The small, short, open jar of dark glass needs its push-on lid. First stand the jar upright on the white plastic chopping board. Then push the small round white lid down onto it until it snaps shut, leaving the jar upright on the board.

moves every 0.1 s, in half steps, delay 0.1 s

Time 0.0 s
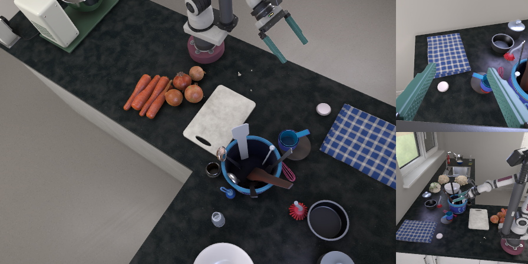C566 R547703399558553439424509435080

hold
R490502500498500502500
R476506500496502501500
R456512499493504503500
R438518498491506507500
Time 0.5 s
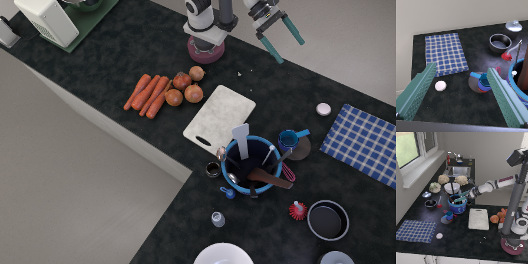C566 R542704399557552436423506436080

R420524493489508508500
R405530487488510510500
R396536477490512511500
R394542469494514511500
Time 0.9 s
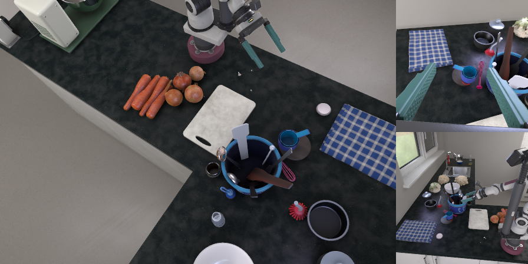C566 R522711396548549427418495443080

R397546461498512512500
R400550455502512511500
R407552449506512511500
R414554444509512509500
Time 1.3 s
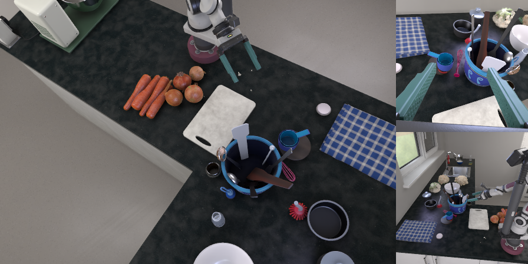C566 R504722387539554425415490448080

R421558439509508506500
R425560435512506504500
R432562432514502502500
R438564431514498502500
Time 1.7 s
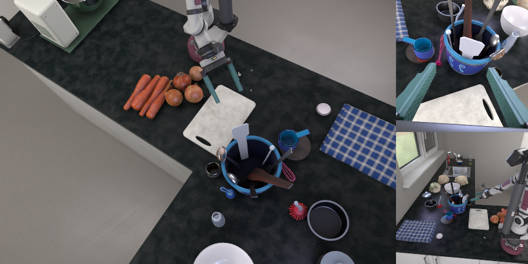C566 R489735374537561430415493449080

R441566428512494500500
R445566428512490498500
R449568429511488498500
R451570429510484500500
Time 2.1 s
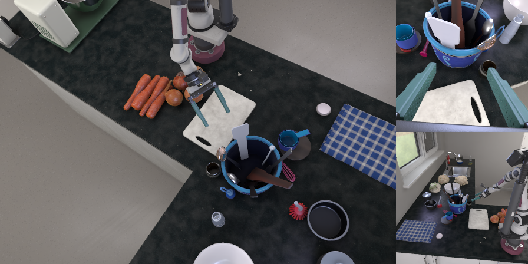C566 R480747361543566438418499442080

R453572430508482501500
R452574432508480503500
R456578434507480505500
R464578437505480507500
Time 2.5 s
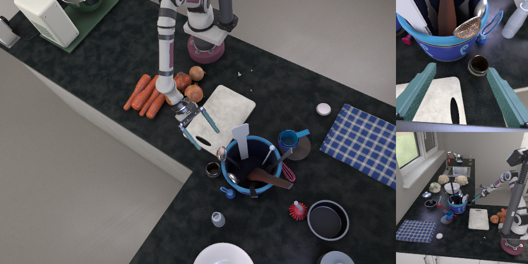C566 R470764346551570451429502429080

R474574445503482509500
R485566453503486509500
R494554463501492506500
R502542472499496504500
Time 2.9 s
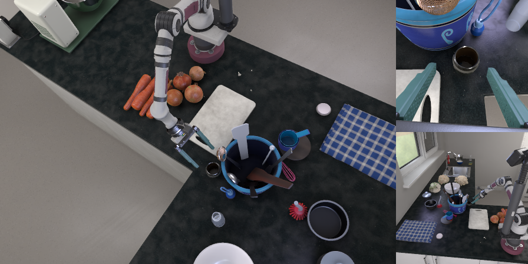C566 R467776337553574457436501423080

R507526483
R503512492
hold
hold
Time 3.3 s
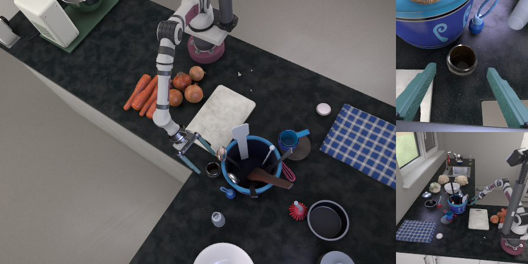C566 R468779336552574457436500423080

R500500498
R507506495
R511514492
R518524487
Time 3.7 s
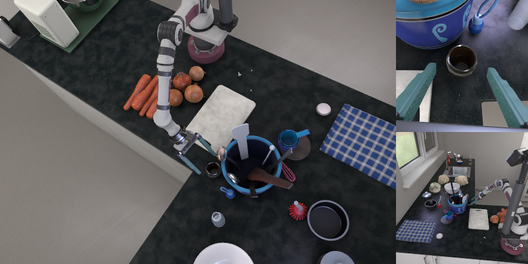C566 R469780335552574457436500423080

R523530481
R526532480
R521528481
R516522486
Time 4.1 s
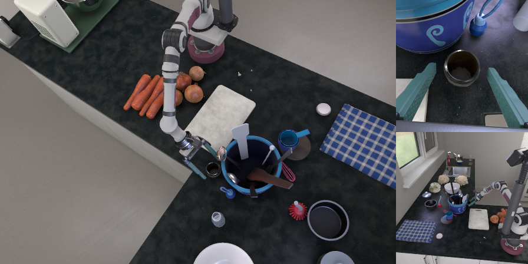C566 R474786331552574457436500423080

R511514492
R505508495
hold
hold
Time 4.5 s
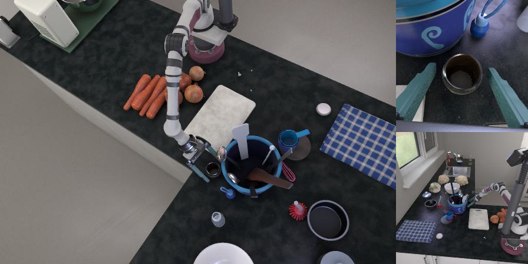C566 R476788330552574457436500423080

hold
R500498500500500500463
hold
hold
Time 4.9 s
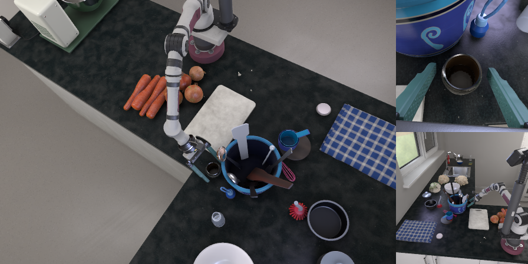C566 R476788330552574457436500423060

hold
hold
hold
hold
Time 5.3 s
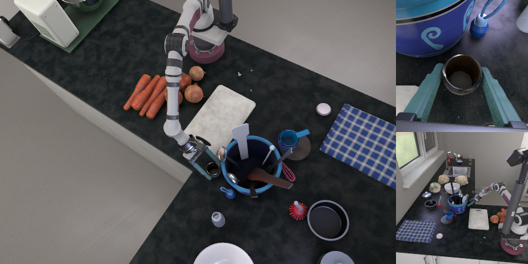C566 R476788330552574457436500423057

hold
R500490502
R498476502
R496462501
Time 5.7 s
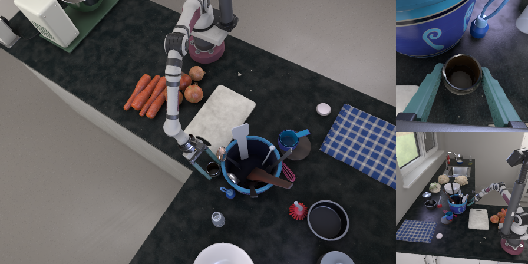C566 R475786330552574457436500423057

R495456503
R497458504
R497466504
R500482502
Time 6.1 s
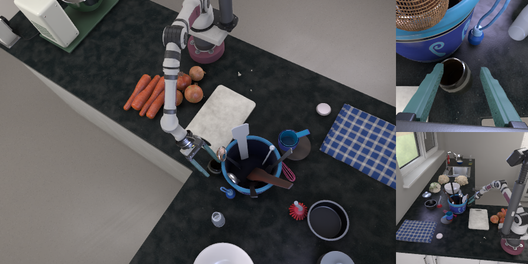C566 R475778331552574457436500423057

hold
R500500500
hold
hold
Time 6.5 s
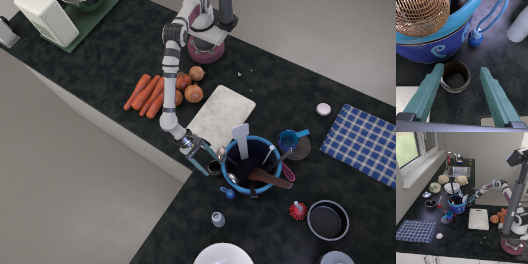C566 R475777331552574457436500423057

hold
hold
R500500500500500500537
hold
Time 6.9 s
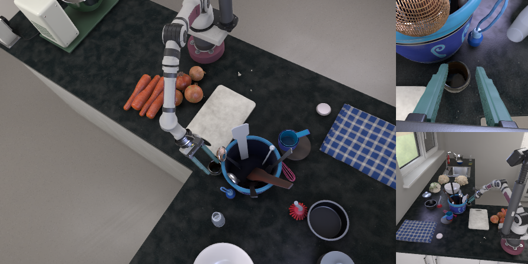C566 R475777331552574457436500423044

hold
hold
hold
hold
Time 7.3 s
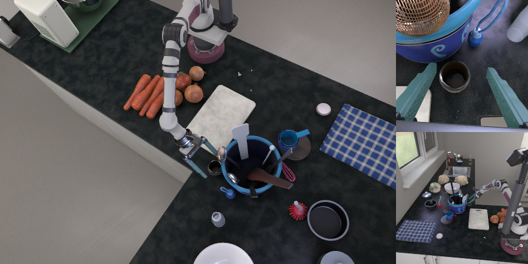C566 R475777331552574457436500423080

hold
R504504503
R507510507
R509522508
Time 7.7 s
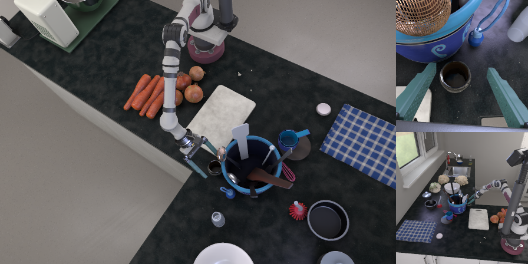C566 R475778332552574457436500423080

R509530506
R510538504
R508540499
R507534497
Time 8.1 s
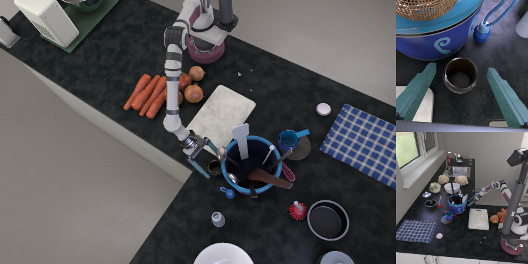C566 R477785332552574457436500423080

R504522499
R502512500
hold
hold
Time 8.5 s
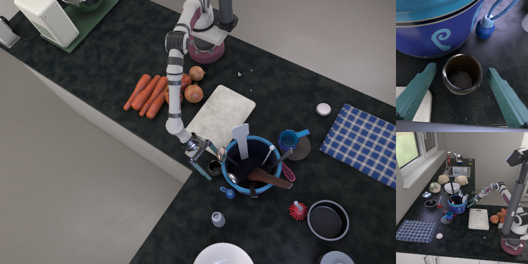C566 R478788332552574457436500423080

hold
R500498498500500500464
hold
R500500500
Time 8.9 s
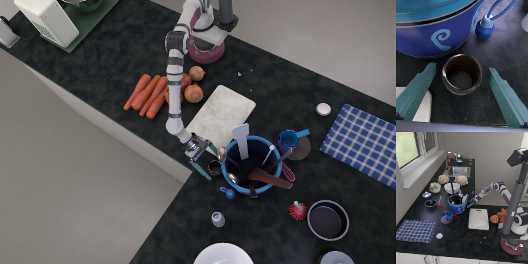C566 R478788332552574457436500423072

hold
hold
hold
hold
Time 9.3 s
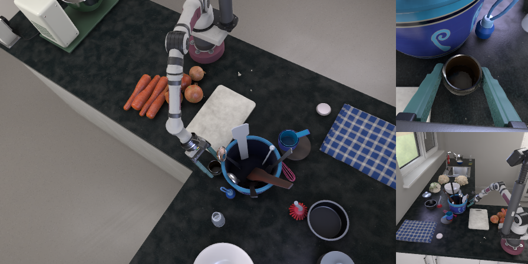C566 R478788332552574457436500423057

hold
R498488500
R498476502
R497462504
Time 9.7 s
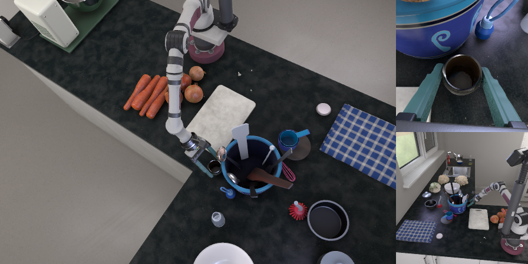C566 R477786332552574457436500423057

R495456503
R495458503
R498466502
R500482502
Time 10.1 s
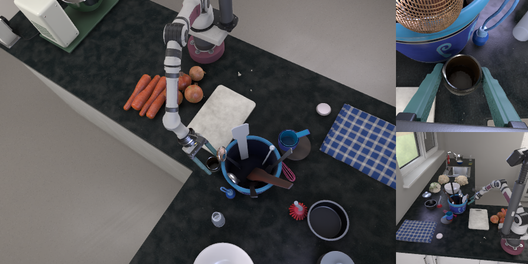C566 R477777333552574457436500423057

R500492500
hold
hold
R502500514500502500500
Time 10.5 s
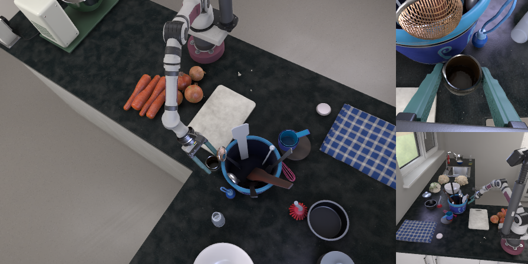C566 R477777333552574457436500423057

R503500529500504500500
R505498547500508500500
R506498562500510500500
R508498578502512500500
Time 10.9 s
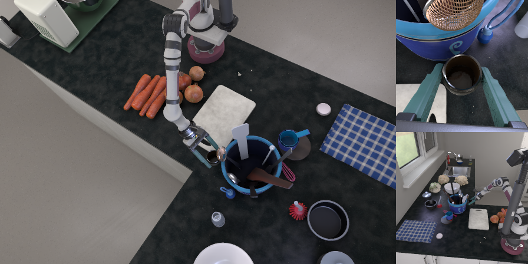C566 R478776343549573453431499427057

R510500591502512500500
R513502597502512498500
R512506599502514498500
R511512593502514500500
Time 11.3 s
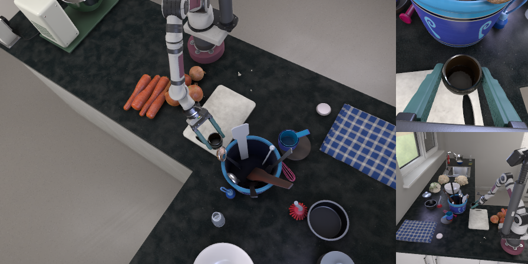C566 R479777360545573449425500434057

R509520582502512500500
R508526564502508500500
R507528546502506500500
R503528529
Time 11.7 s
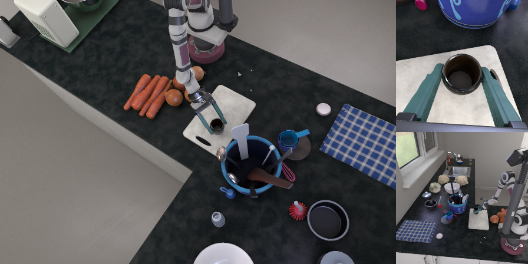C566 R481781374541574446421500439057

R501524516500502500500
R499518506
R500512502
hold
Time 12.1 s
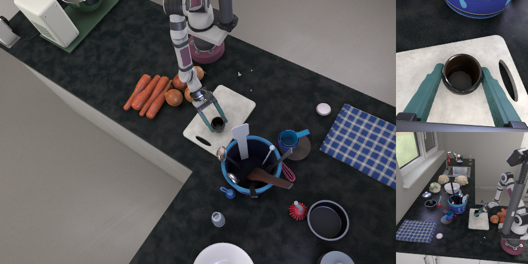C566 R481785376540574446420500440057

hold
R500502500500500500523
hold
hold
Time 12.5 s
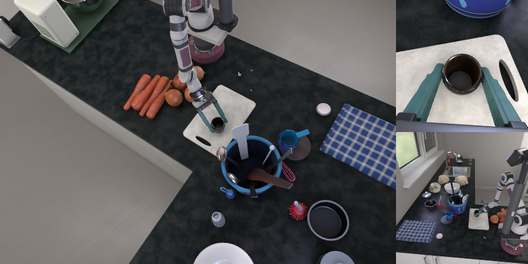C566 R481786376540574446420500440067

hold
hold
hold
hold
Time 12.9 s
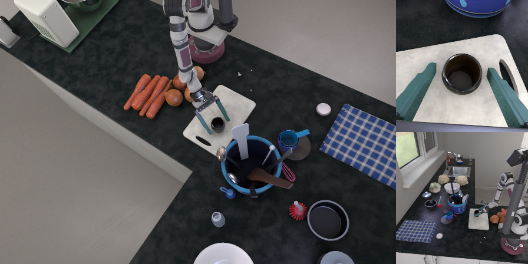C566 R481786376540574446420500440080

hold
R500488500
R502476500
R509464497
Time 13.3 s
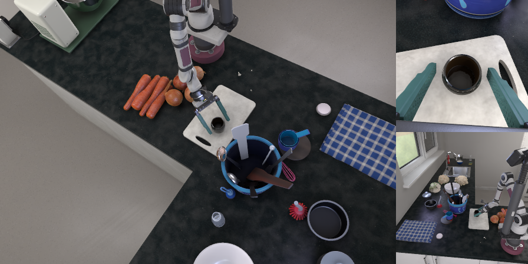C566 R481783376540574446420500440080

R517460495500498500500
R535460494500494500500
R554464492500490500500
R576476492500486500500
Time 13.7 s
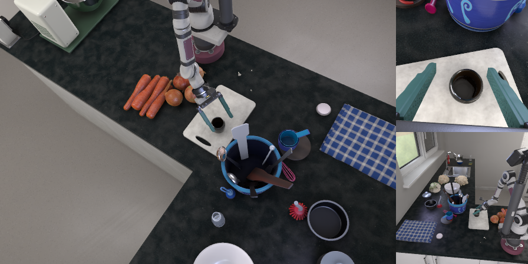C566 R488775375542574447422500437080

R594488493500484498500
R608498499500482498500
R613500504500482498500
R614502510500480498500
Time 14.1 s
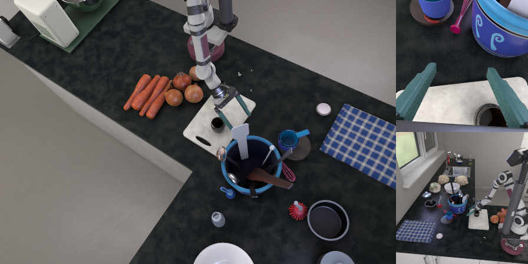C566 R512774375548574454431500428080

R615502517498480498500
R614504522498480498500
R613504526500480500500
R613504528500480500500
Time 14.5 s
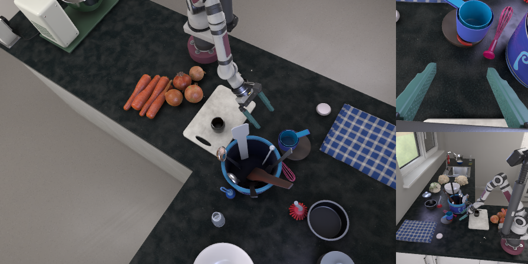C566 R532775379553574460440499420080

R613504530500482498500
R612506534500482498500
R612506534500480498500
R610508532500480498500
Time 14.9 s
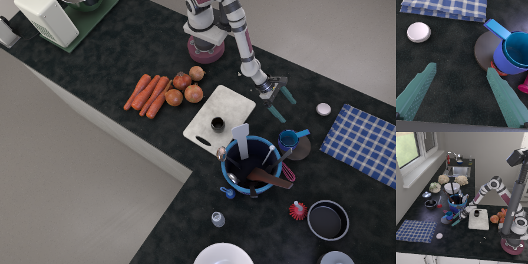C566 R558776386559574468452499412080

R610510532500480498500
R605516529500482498500
R597522524500482498500
R580526517500486498500
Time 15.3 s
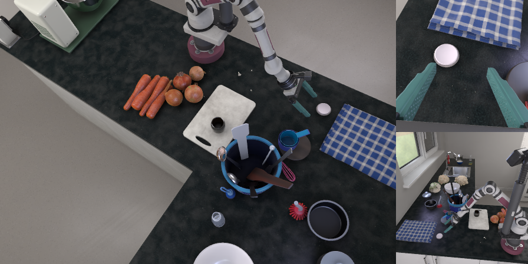C566 R577779391562574475462500407080

R561528512500490498500
R539528506500494498500
R524526504500496498500
R510516500
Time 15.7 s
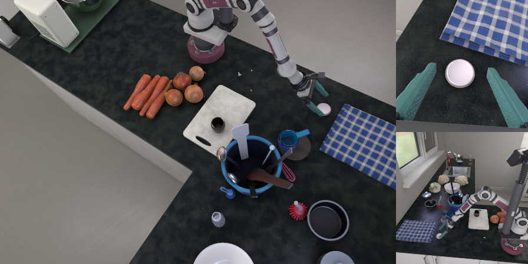C566 R586784393564574478467500406080

hold
hold
hold
R502508500
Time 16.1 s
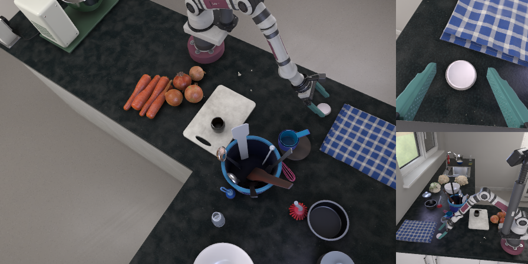C566 R587785393564574478467500405080

R504516499
R504524499
R504526499
R504522499
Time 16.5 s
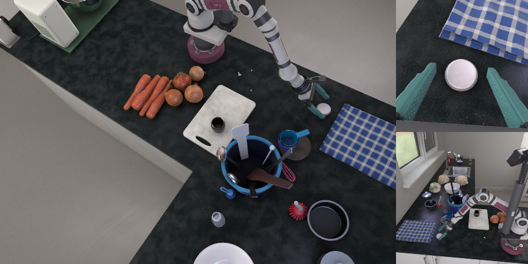C566 R587790393564574478467500405080

R504516499
R502508498
hold
hold
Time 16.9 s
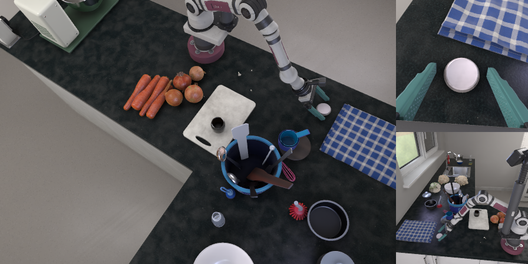C566 R588791392564574478467500405080

hold
R500500500500500500462
hold
hold
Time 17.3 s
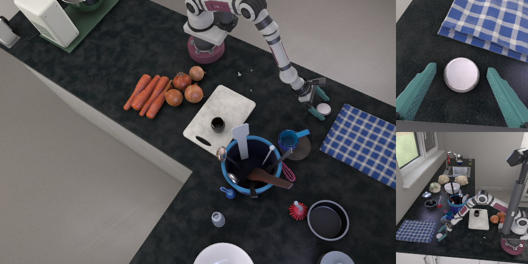C566 R588791392564574478467500405073

hold
hold
hold
hold
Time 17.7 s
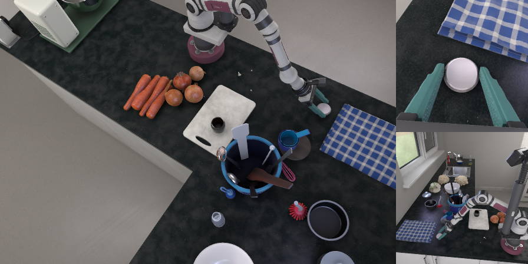C566 R588791392564574478467500405055

hold
R498488500
R494474499
R490458498
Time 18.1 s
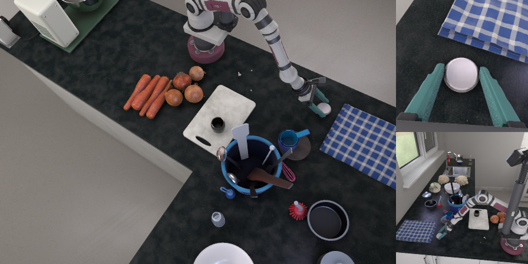C566 R587788392564574478467500405055

R490450498
R492454499
R494464499
R496480499
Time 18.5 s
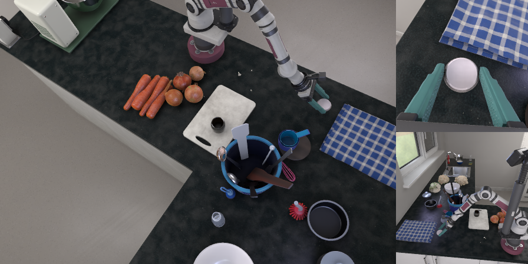C566 R585779392564574478467500405055

hold
hold
hold
R486498498500502500500
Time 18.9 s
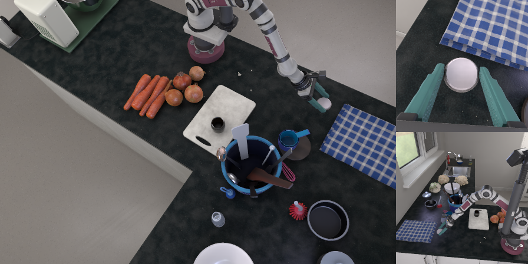C566 R585779392564574478467500405055

R468496497500504500500
R448494494500508500500
R435494491500510502500
R417492489500514502500
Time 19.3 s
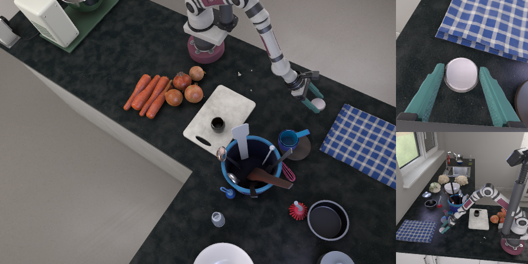C566 R576778391563574475463500407055

R403492486500516502500
R395492485500518500500
R391490484500518500500
R389490482502518502500
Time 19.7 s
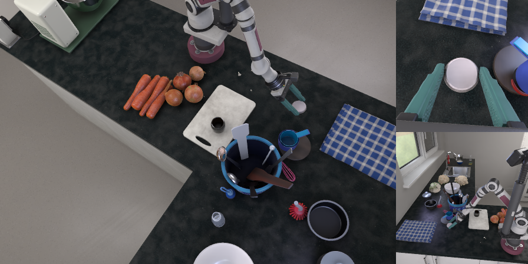C566 R552775387560573467451500413055

R391490484502520502500
R391490484500520502500
R391490484500518502500
R391490482502518502500
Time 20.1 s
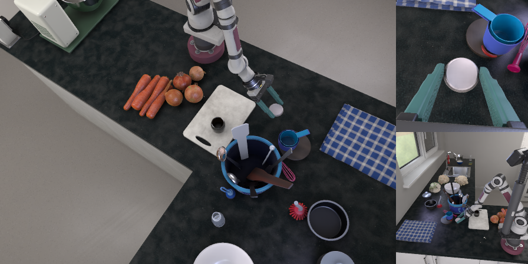C566 R530773384555573460440500420055

R391490482502518500500
R389492484500520502500
R389492484500520502500
R389494484500520502500
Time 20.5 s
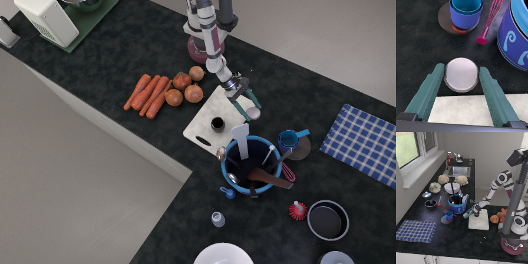C566 R510771381550573454431501427055

R391496482500518502500
R397500483500518502500
R407506487502516500500
R423510490502514500500
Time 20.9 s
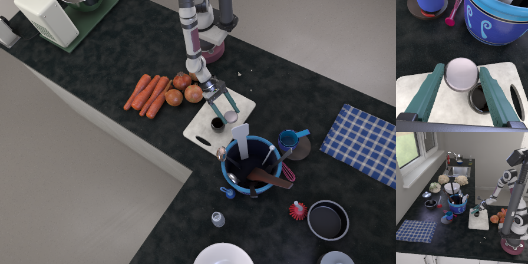C566 R490771378544573448423501436055

R441514490500510502500
R462516494500506502500
R478514496500504502500
R490510498
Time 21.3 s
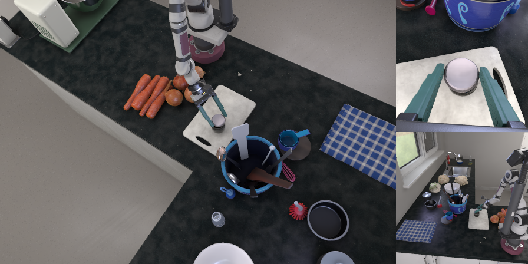C566 R481774377541574446420500440055

hold
hold
hold
R502502500
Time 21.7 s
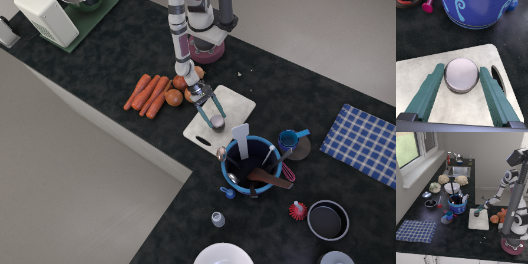C566 R480775377541574446420500440055

R500508500
R500512500
R500514500
R500514500
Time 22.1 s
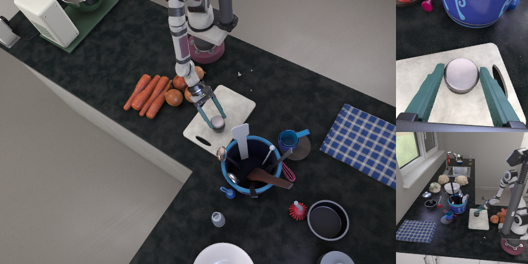C566 R481777377541574446420500440055

R500514500
R500514500
R500516500
R500520500
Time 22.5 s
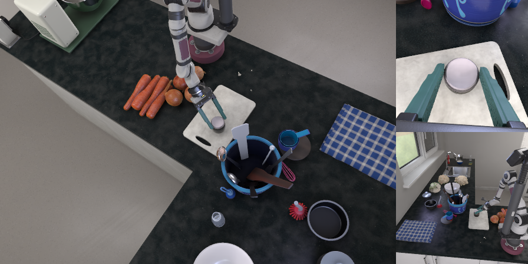C566 R480778377541573445420500440055

R500524500
R500528500
R500530500
hold
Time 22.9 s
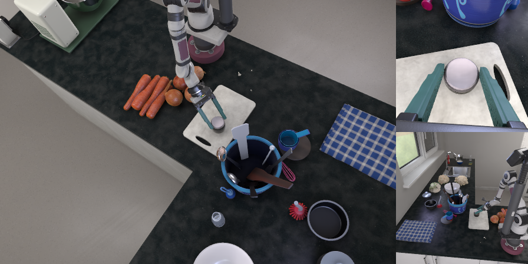C566 R480778377542572444420500439055

hold
R500520500
R500512500
R500502502
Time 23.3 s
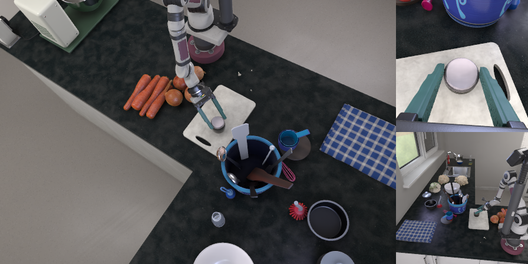C566 R480778377542572445420500440055

R498494502
hold
R500494500
hold
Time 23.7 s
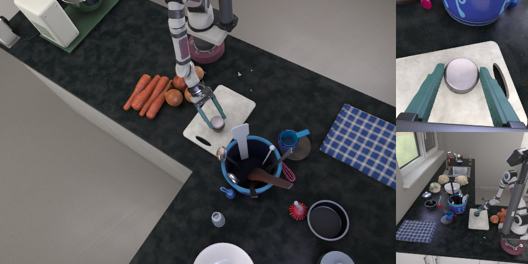C566 R480777377541574446420500440055

hold
R500502500
R500504498
R500506500
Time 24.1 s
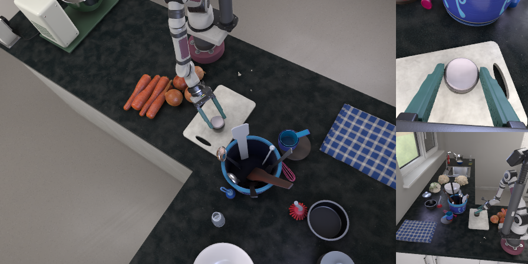C566 R480778377541574446420500440055

R500504500500500500525
R500502500
hold
hold
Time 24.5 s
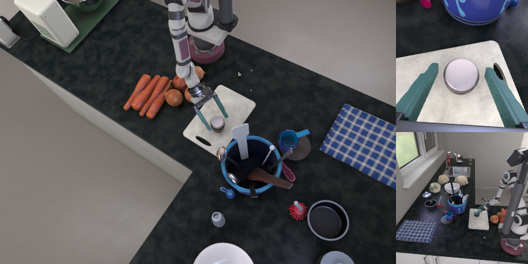C566 R480778377541574446420500440080

R500498502
R495488507
R490474513
R484456522
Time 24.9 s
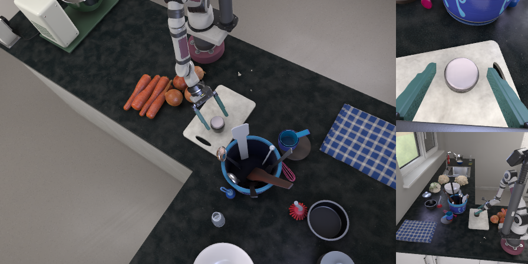C566 R479775379541574446420500440080

R479442529
R475436532
R477438531
R482448525
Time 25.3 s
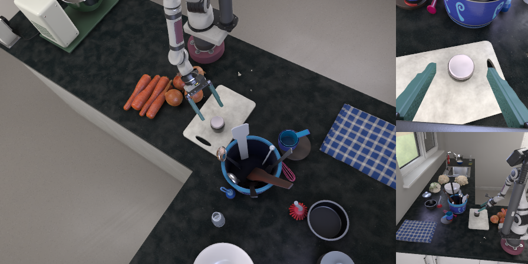C566 R475763385540574446420500440080

R487462518
R492480511
hold
hold
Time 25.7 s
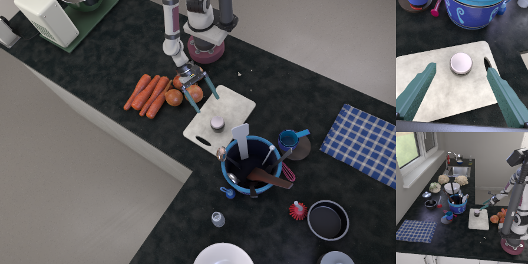C566 R473758387540574446420500440080

hold
hold
hold
hold
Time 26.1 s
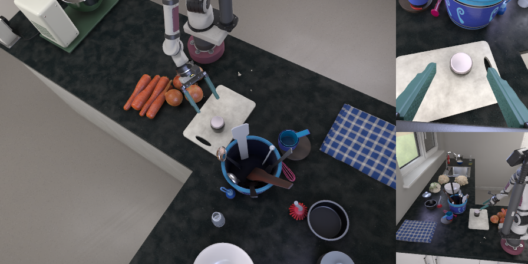C566 R473758387541574446420500440080

hold
hold
hold
hold
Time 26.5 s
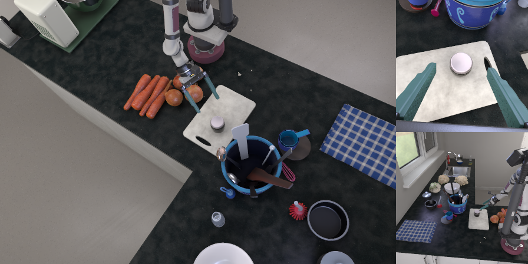C566 R473758387541574446420500440080

hold
hold
hold
hold
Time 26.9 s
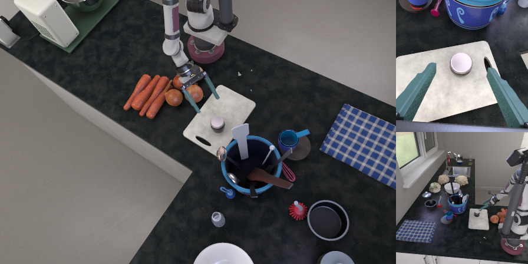C566 R473758387541574446420500440080

hold
hold
hold
hold
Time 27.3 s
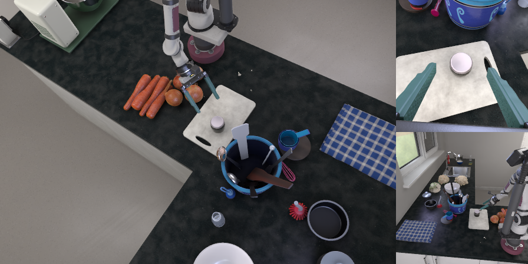C566 R473758387541574446420500440080

done
